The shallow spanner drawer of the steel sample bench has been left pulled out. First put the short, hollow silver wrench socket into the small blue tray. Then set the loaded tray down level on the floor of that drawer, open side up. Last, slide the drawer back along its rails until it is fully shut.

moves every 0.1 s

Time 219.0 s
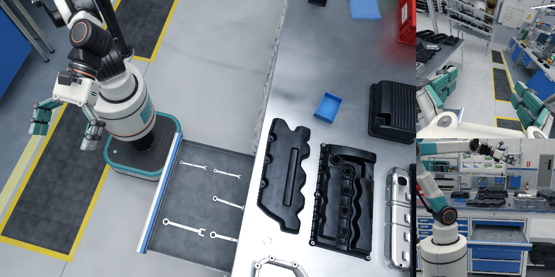C567 R419654316474537411404501529120e377644477

R499499500
R504501504
R511505510501498499500
R520509519503497499500
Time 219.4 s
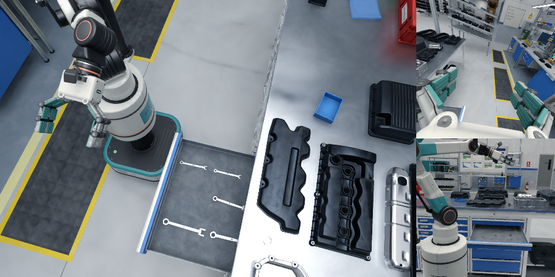C567 R423656319475538411404501527120e375644477

R529514527504496499500
R534518533505495499500
R535520535505494499500
R534521536505494499500
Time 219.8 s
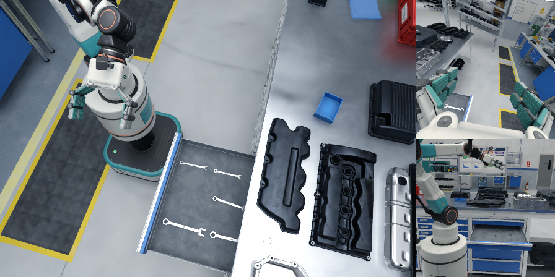C567 R438664334482544412402500520120e363647474

R533521536505495499500
R534522536506495498500
R533523537506494499500
R533523537505494499500
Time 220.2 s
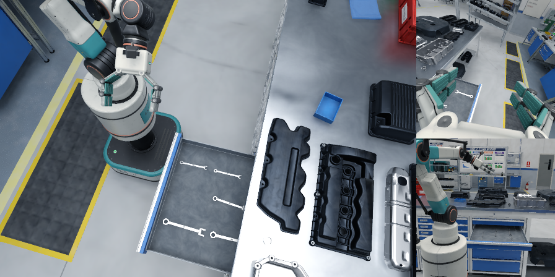C567 R452674351490550414401500512120e353648464

R532522537505495499500
R532522537506495499500
R533523537506495499500
R533523537505495500500
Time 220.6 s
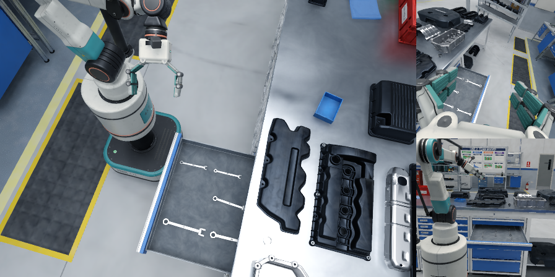C567 R466684367496555417400501505120e351646451

R533523537505495500500
R533523537505495500500
R533523536505495500500
R534523535505495500500
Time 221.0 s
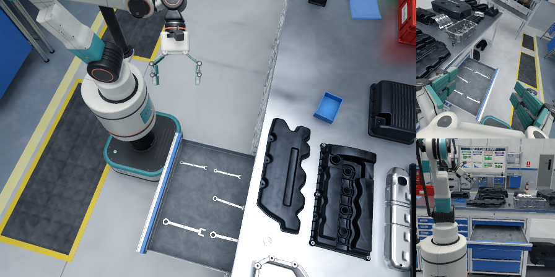C567 R481694384502560420400500498120e358642440

R535523535505495500500
R536523534504495500500
R537524532504495500500
R538523530504495500500
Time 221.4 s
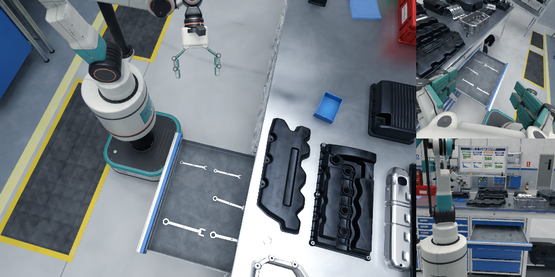C567 R497705399507563423400500491120e374637435

R539523528504495500500
R542523524503495500500
R544522520503495500500
R543520512503495500500
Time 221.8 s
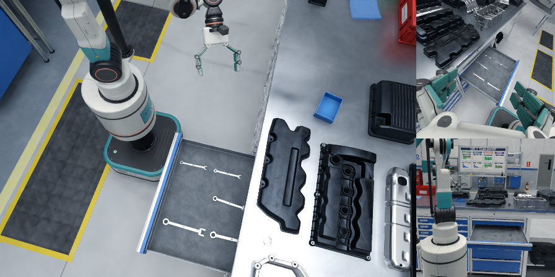C567 R516715409512566426401499484120e395634437

R540518502502496500495
R535516488502496500500
R531514474502495499487
R524511461502495499500
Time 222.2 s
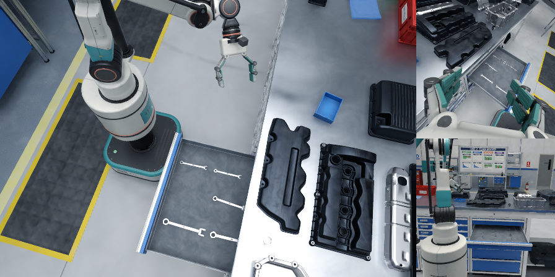C567 R532723402516568428403500478107e410634439

R518509452502494500493
R514508448502494500500
R510506446502495500492
R506505446501494500500
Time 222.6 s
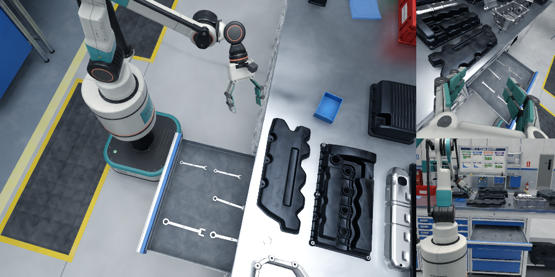C567 R539727380521570432405499470092e416635436

R504504445501494499492
R503503445501495499500
R502504445501495500493
R501504445501495500500
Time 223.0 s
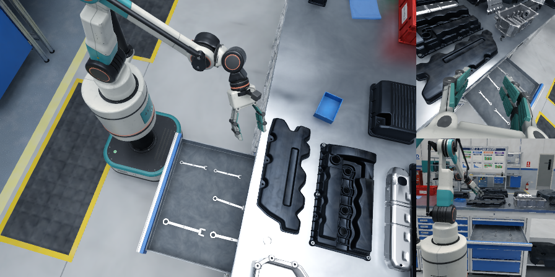C567 R541730356526572436407500462077e420636431

R500503445501495500492
R499503445500495500500
R499504445500495500493
R499505445500495500500
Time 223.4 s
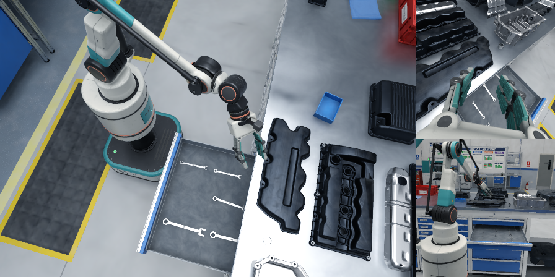C567 R542732332531573439411500455062e426638424

R500505446500495500492
R500506446500496500500
R500506446500496500500
R501508446500496500500
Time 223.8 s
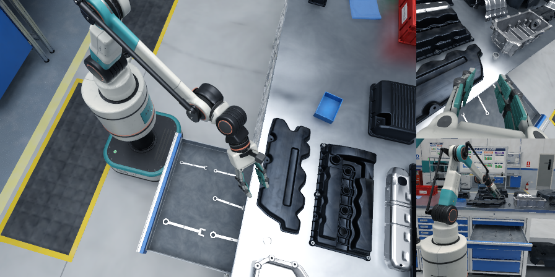C567 R543736308535574442414500449054e433642413

R502510447500496500500
R505512450500496500500
R507513454500496500497
R507512463
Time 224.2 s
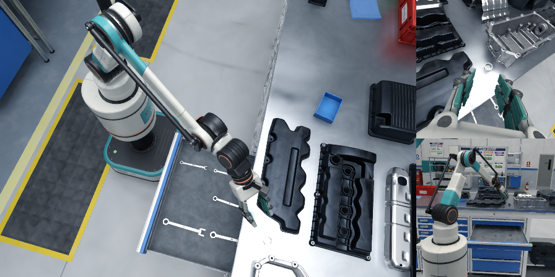C567 R547743287538574445417500444054e441650399

R505510475499498500500
R503505488
hold
R499498501
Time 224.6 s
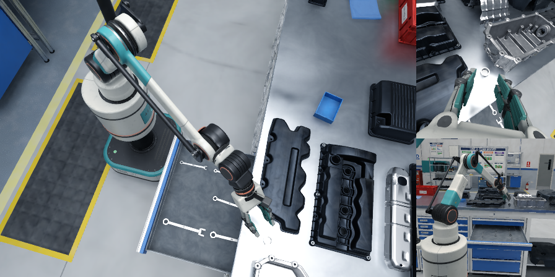C567 R548745281539574445418500443051e444654394

hold
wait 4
R499497502
R499496502
hold
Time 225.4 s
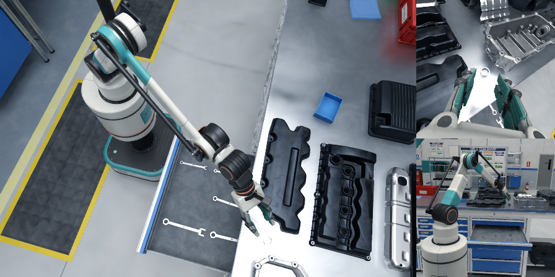C567 R548745282538574444418500443051e443654394

hold
R503505496500500500494
R507512490
R511519484
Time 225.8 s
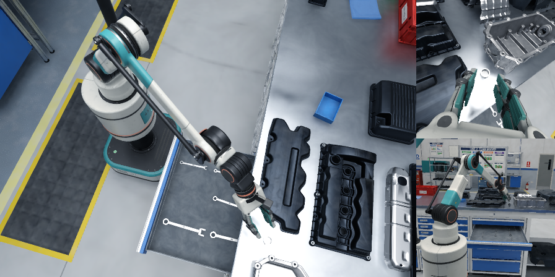C567 R550748279538574445418500443045e446657392

R513523482
R513523483
R511520485500500499500
R508514489
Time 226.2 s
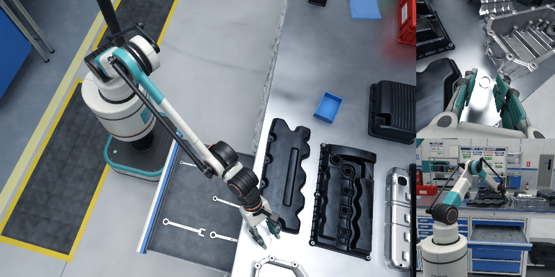C567 R556759271539574445418500443045e452666384

R505509493
R503503497
hold
hold
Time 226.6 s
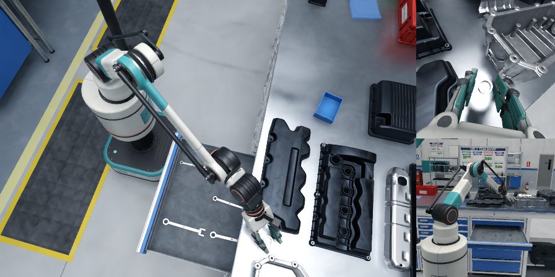C567 R558762269539574445418500443045e454669382

R499498502500500500478
hold
hold
hold
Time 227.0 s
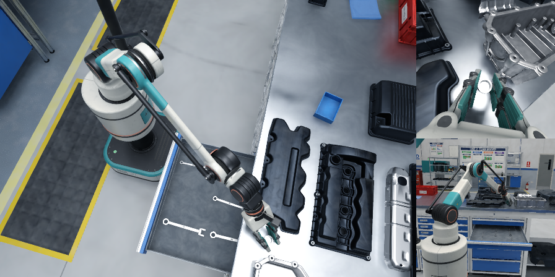C567 R557762269539574445418500443029e454669382

hold
hold
R497489504500500500490
R495478509
R493467516500498500500
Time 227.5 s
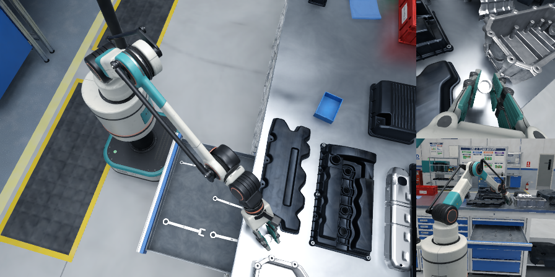C567 R557757271539574445418500443029e453666384

R494462522500497500500
R501463532499496500500
R509470540499496500500
R517481544500496500500
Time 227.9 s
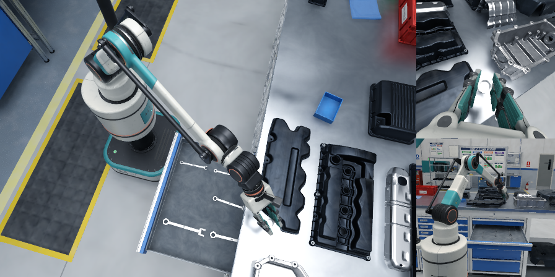C567 R557743284542574447421500438029e447656394

R523491546500495500500
R526497547500495500500
R527499547500495500500
R527500546500495500500
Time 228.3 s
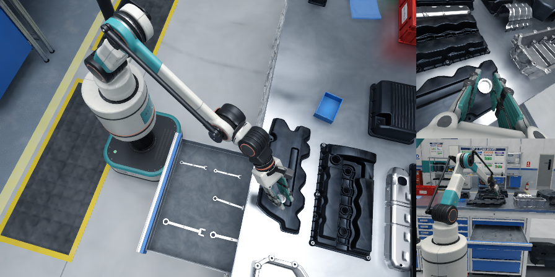C567 R568741304545574450426500433029e448653402

R527500546500495500500
R527500547500495500500
R527500547501496499500
R527500546501496499500
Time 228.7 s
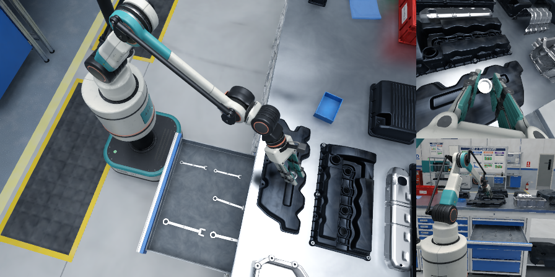C567 R580742325549574453430500428029e451652408

R526500545500495500500
R527500546500495500500
R527500546500495500500
R527500546500495500500
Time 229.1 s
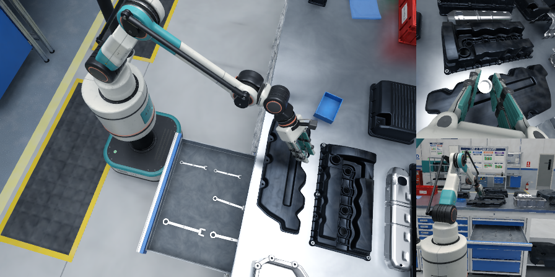C567 R592743345552574456436500423029e455653414

R526500546500495500500
R526500546501495500500
R527500546501495499500
R527500545500495499500
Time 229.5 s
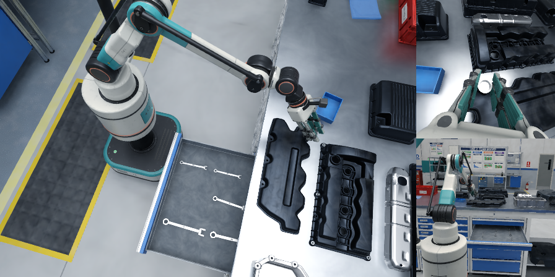C567 R604743366555574460441500419029e461656420

R526500546500495500500
R526500546500495500500
R526500545500495499500
R525500543500495499500
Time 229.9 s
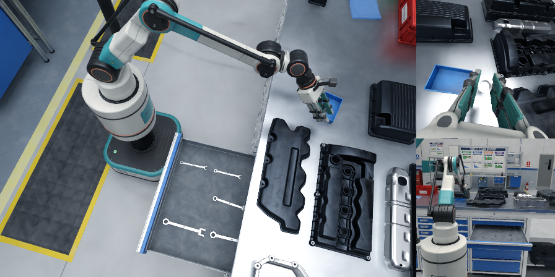C567 R616744386557574464447499415029e467659427

R523499539501496500500
R518499530501497500500
R511499519
R504499508500499499500
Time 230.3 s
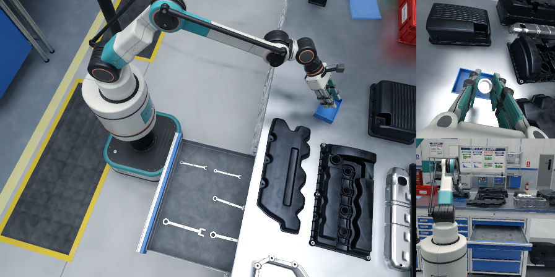C567 R625745400559574467451500413029e472664431

R500498502
R498498500500499500500
hold
hold
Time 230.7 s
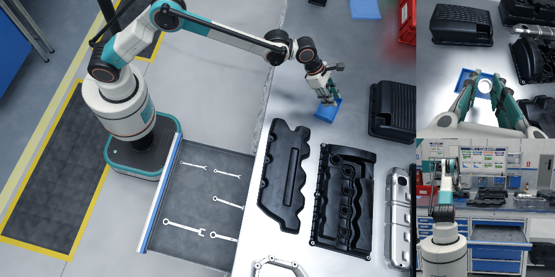C567 R625745401559574467452500412029e472664431

hold
hold
R499498498
R499498496
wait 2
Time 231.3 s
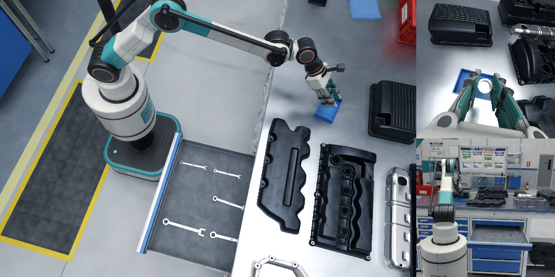C567 R625745400559574467452500412029e472664431

R498498500
hold
R500500500
R505505502
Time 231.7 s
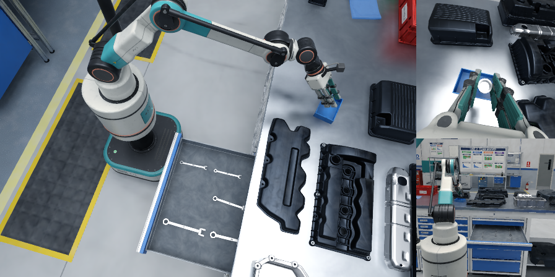C567 R625745400559574467452500412029e472664431

R511511505
R513517506
R512522505
R506522502
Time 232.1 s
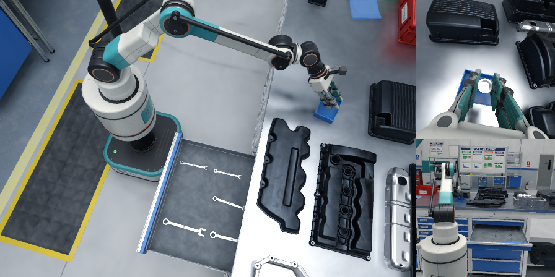C567 R631754403559574467452499412029e478670432

R501519500
R499514500
R499510500
hold
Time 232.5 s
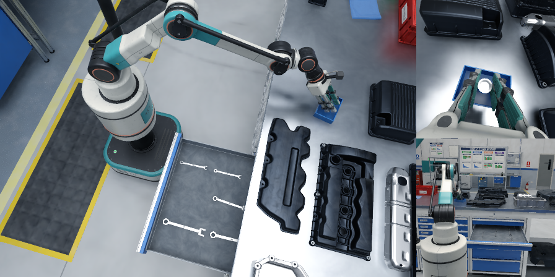C567 R631761403559574467452500412029e481673432

R498500499
hold
hold
R499499499500500500513
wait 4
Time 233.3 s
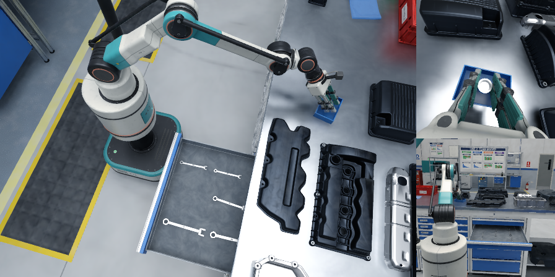C567 R631761403559574468452500412029e481673431

hold
R499498499
hold
R499496499
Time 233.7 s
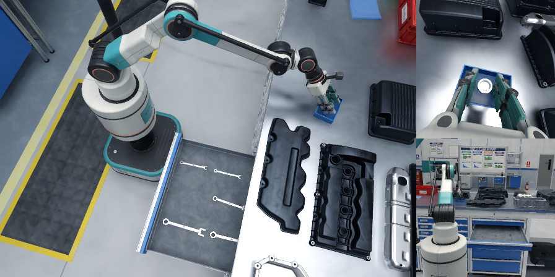C567 R631761403559574468452500412042e481673431

R499490499
R500482500501500500488
R502475504
R505473511501500501500
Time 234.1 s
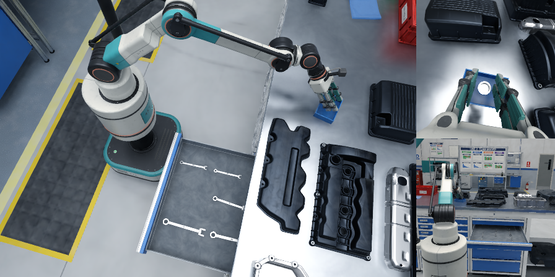C567 R632754404559574468452500412042e479672432

R510481521501500502500
R513491526501500503500
R511497522501500503500
R507497514501500501500
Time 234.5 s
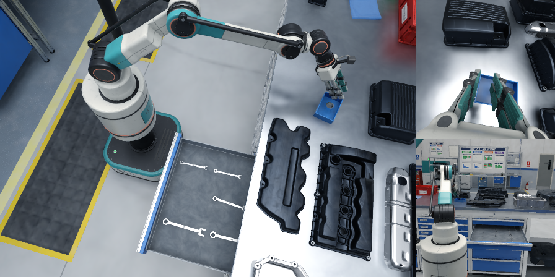C567 R637750414555577469452500412030e483676435

R502497506501500500500
hold
hold
hold
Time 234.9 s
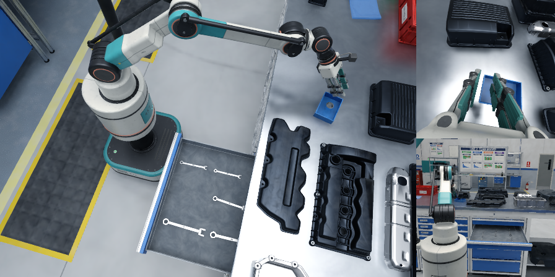C567 R638749415555578470452500412030e483677436

R499506500
R498513500
R499518499
R499520499
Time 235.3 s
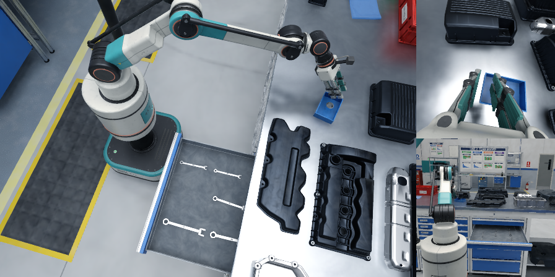C567 R638755416555578470452500412030e484678436

R499518499
R498513500
R498506500
hold
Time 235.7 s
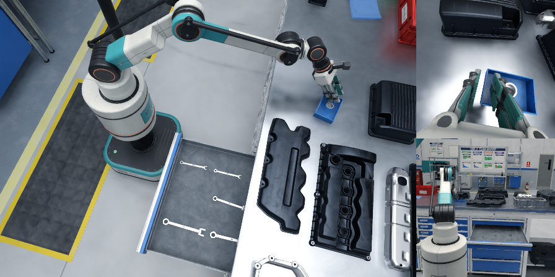C567 R638762416555578470452500412030e486680436

R499498499
R499498499500500500470
hold
hold
hold
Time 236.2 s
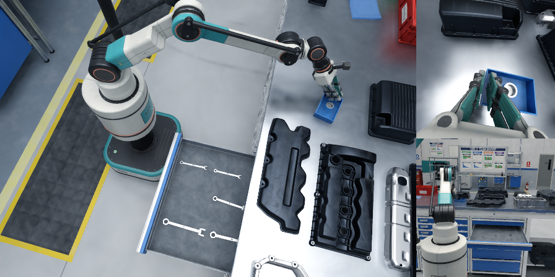C567 R638762416555578470452500412003e486680436

hold
hold
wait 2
R496488499
R490478499500502500500
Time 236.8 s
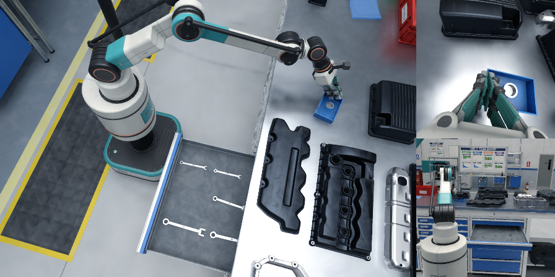C567 R637760416555578470452500412002e485679436

R476472500500505500500
R463470499500508500500
R455470494500509500500
R453474488500510500500
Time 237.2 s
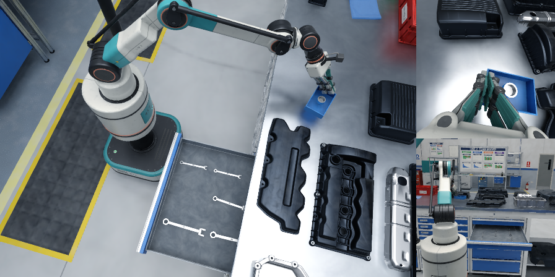C567 R623748415552578465443501418002e474665437

R453481478500510500500
R455488470500510501500
R457494464500510501500
R459498462500510501500
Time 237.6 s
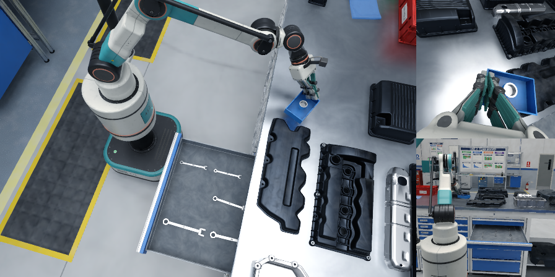C567 R604743403547578457432501427002e461654434

R459499460500511501500
R459498460500511500500
R459498460499510500500
R458499460499510501500
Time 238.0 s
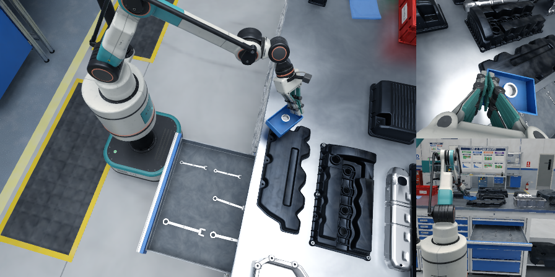C567 R586743385540577451421501438002e451648430

R459499460500510501500
R459499460500510501500
R459499461500511500500
R459499461500511500500
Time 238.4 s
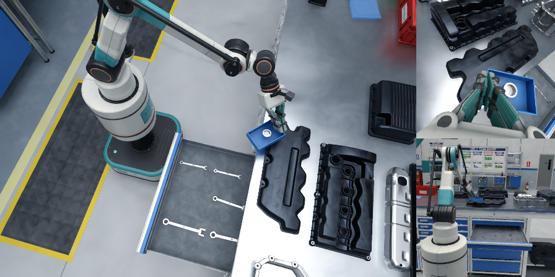C567 R569743368531578446413501451002e443644427

R459499461500510501500
R460501462500510501500
R460505463499510500500
R461509463499510500500
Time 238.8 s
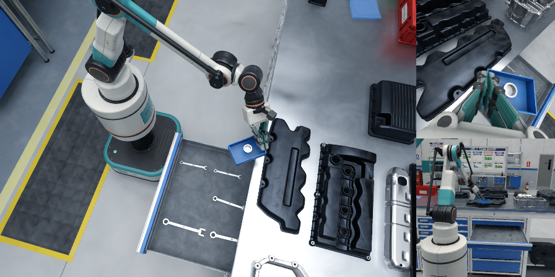C567 R551744351523578441406501465002e437642423

R462515464500510501500
R463521465500510501500
R465527467499510500500
R468531470500510500500
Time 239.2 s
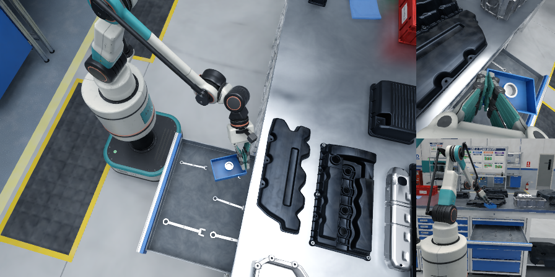C567 R536754335514578438402501479002e438643418

R471535473500511501500
R472538475500511501500
R474540477500510501500
R474541477500510501500
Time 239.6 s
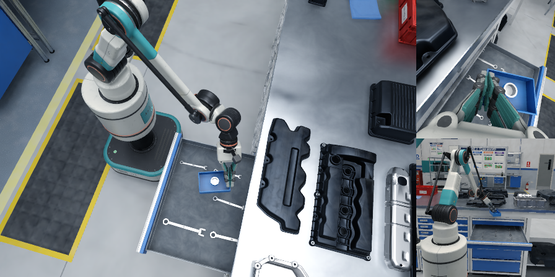C567 R524771323504577437400501494002e446649409

R474541477500510500500
R475540477501510500500
R474540477501510501500
R474540477500510501500
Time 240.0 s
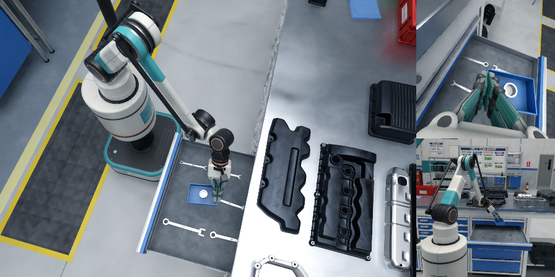C567 R512790312494578437400500510002e454659397

R476538478500509500500
R478535480501509500500
R482526486501507500500
R488517491500504500500
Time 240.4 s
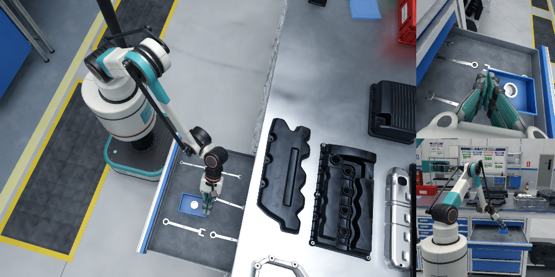C567 R503806303487578439402500522002e459670386

R494507496
R498500499500501501500
hold
hold
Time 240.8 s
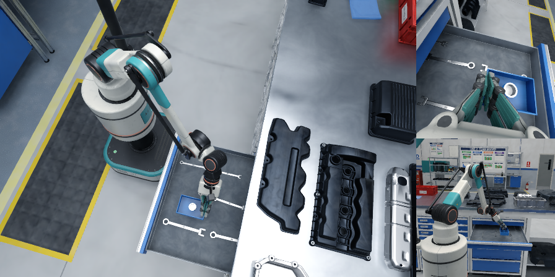C567 R501809302485578439403500524002e460672384

hold
hold
R501498502
R501498503
R500498503
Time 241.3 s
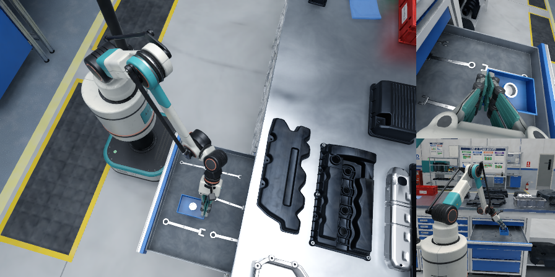C567 R502809302485578439403500524002e460672384

hold
hold
R499508501
R499519501
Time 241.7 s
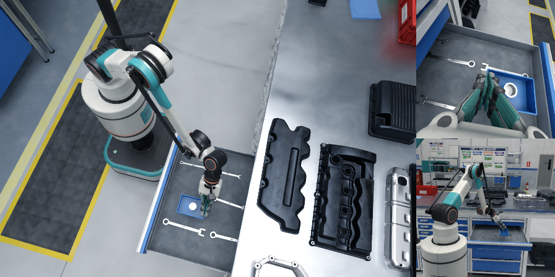C567 R502812302485578439403500524002e461673384

R499528501
R499531501
R499527501
R499520502500501500500
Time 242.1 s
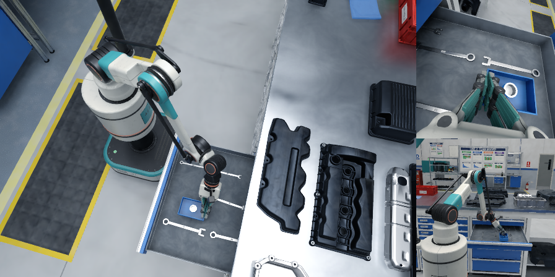C567 R502825302485578439403500524002e466684379

R500514502
R500510501500500500500
hold
R499500501
hold
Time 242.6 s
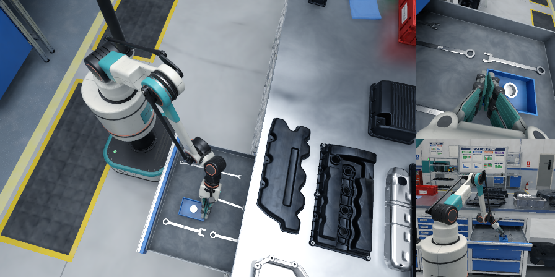C567 R502829302485577439403500524002e468688378

hold
R500499500500500500518
hold
hold
R499499501
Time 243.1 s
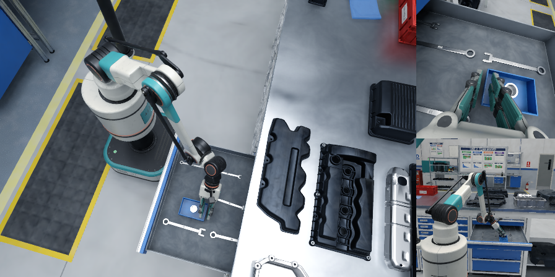C567 R502829302484577439403500524024e468688378

hold
hold
R499492501
R499483501
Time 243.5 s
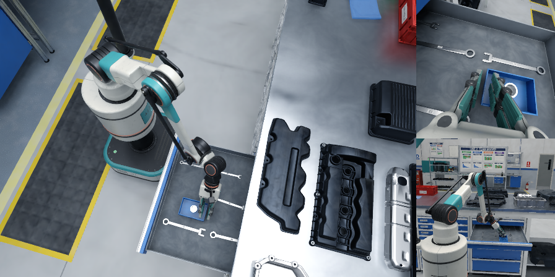C567 R502828302484578439403500524024e468687378

R495475500501501498500
R488473498503504496500
R480476497504507493500
R475484496505509490500
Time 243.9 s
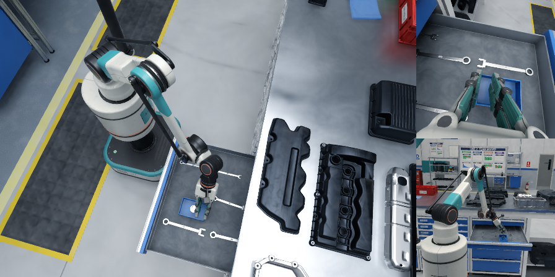C567 R497818301486581443405504530024e460677379

R472489496506511488500
R471490496507512488500
R470490496507512489500
R471491495506512488500
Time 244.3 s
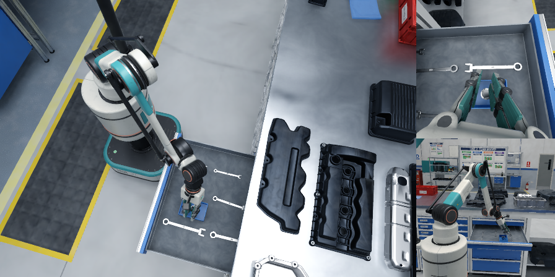C567 R484814299492588454414516548024e449669377

R471491495506512488500
R470490496507512488500
R470491496507512489500
R471492495507512489500
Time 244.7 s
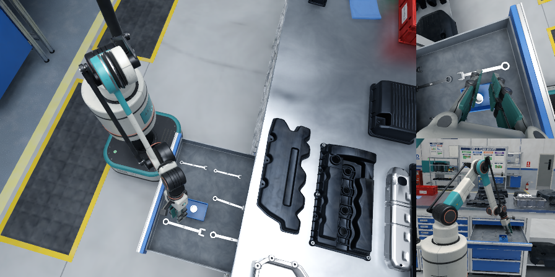C567 R471810297501593464428525565024e437664375

R471493495507512488500
R470494495507512488500
R470496495506512489476
R470497495506512489500
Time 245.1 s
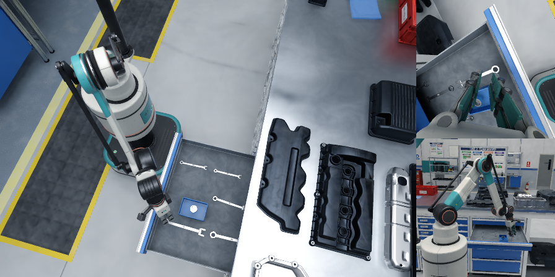C567 R459809294512596474446529579024e425661372

R471497495507512488500
R470498495507512488500
R470499494507511488500
R470499494507511489500
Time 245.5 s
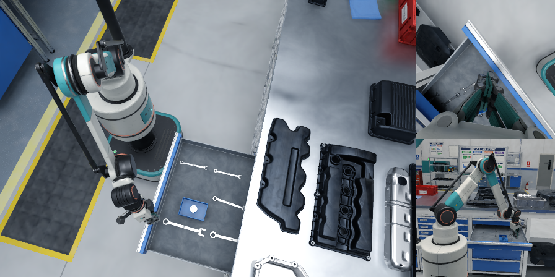C567 R446808291526595481467527590000e414661368

R470499494507512489500
R471499495506512488500
R471501495506512488500
R471504494507512489500
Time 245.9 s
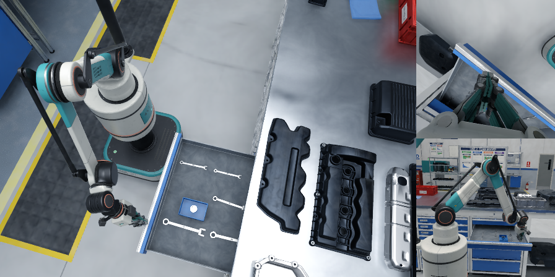C567 R433809288539591485488521597000e404664364

R473509494507512489500
R476515495507512488500
R482520497507512488500
R489525498507512489500
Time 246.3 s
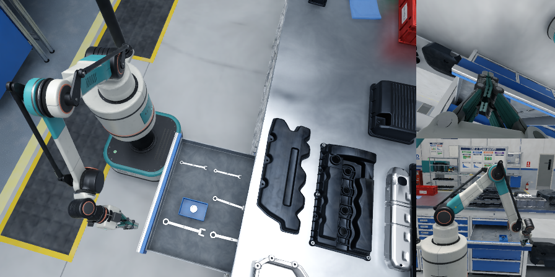C567 R423816285552584486510510599000e393673356

R495525499506511490500
R498522500505509491500
R500514501504506494500
R500505501
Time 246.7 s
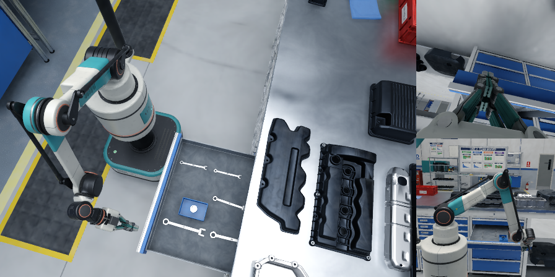C567 R421826285561578485524500597000e389684349

hold
hold
hold
R507498499
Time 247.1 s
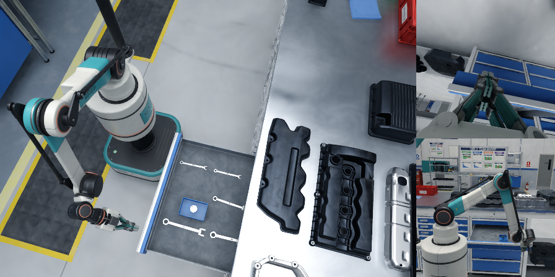C567 R422826285561578485524500597000e389685348

R514497497
R517497497
R518497497
R520498496499500499500
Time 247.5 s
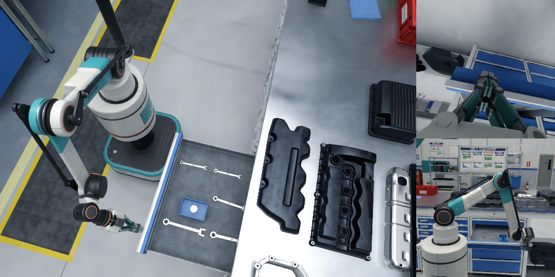C567 R428825283561578485524500597000e393684348

R527498494
R535498491
R542498489
R547498488500500498500
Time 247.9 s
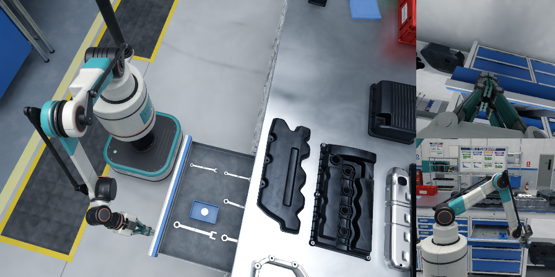C567 R442825280561578485524500597000e402685347

R549498488
R549498488
R549498488499500498500
R548498488
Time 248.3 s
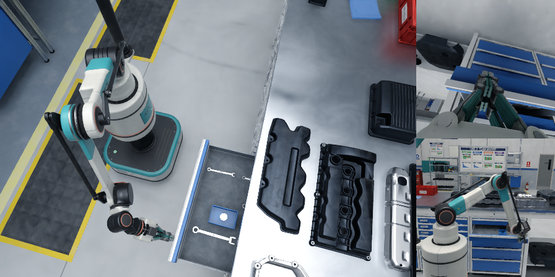C567 R464825274562577484524500597000e414688347

R548498488
R549498488
R548498488500500498500
R548498488
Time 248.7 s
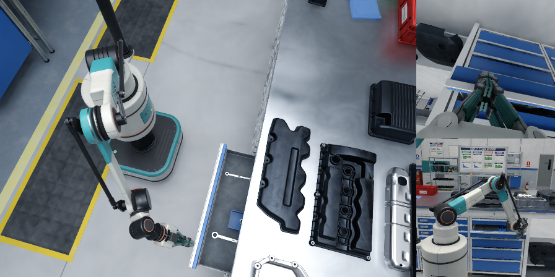C567 R485825269563576485524499597000e425692347

R548498488
R548498488499500499500
R547498488499500498500
R542498490
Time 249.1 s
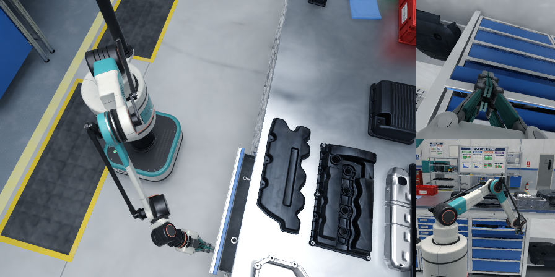C567 R507826264564575484524500597000e435699348

R537498491
R528498493499500499500
R521498495
R515497497
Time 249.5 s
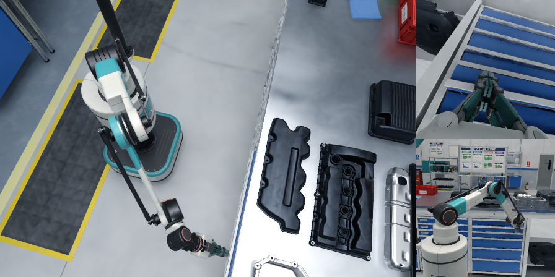C567 R520826260565575484524500597000e441704349

R512497498
R511497498
R509498498
R506498499
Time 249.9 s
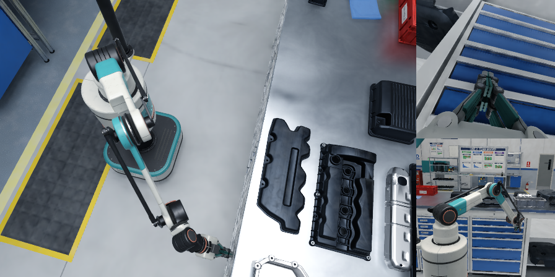C567 R524825259565575484524500597000e443705349

hold
R505498499
hold
R504498500
R496497502
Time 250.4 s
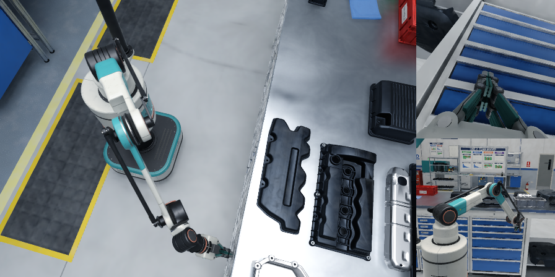C567 R524825259565575484524500597000e443705349

R485495505500500499533
R469490509
R458484511500500500540
R457479512500500500540
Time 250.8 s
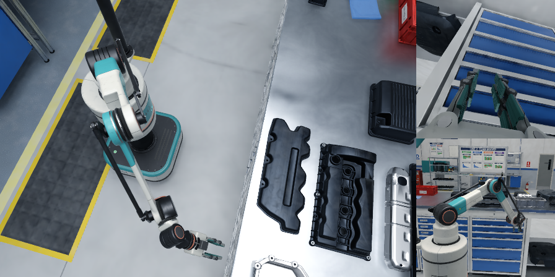C567 R511821263565574484524500597048e438698349

R461478511500500500540
R470482509500500500540
R480488506500500500540
R490494503500500500533
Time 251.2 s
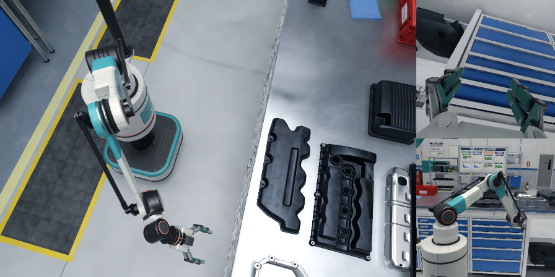C567 R499814266565574483525500597107e431688351

hold
R499498501
hold
hold
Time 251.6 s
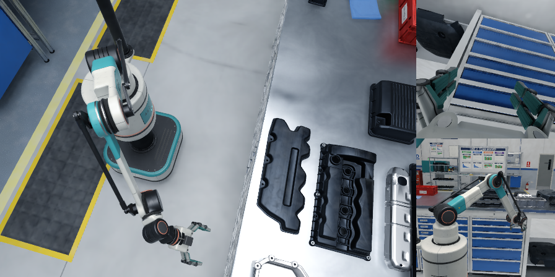C567 R499814266565574484525500597120e430688351

hold
hold
hold
hold
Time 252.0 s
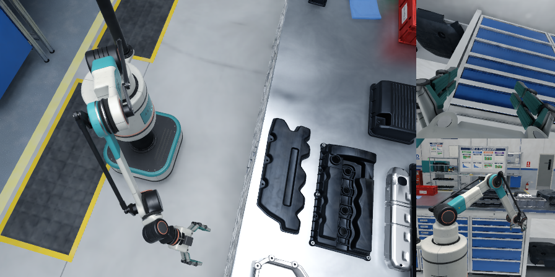C567 R499814266565574484525500597120e430688351

done
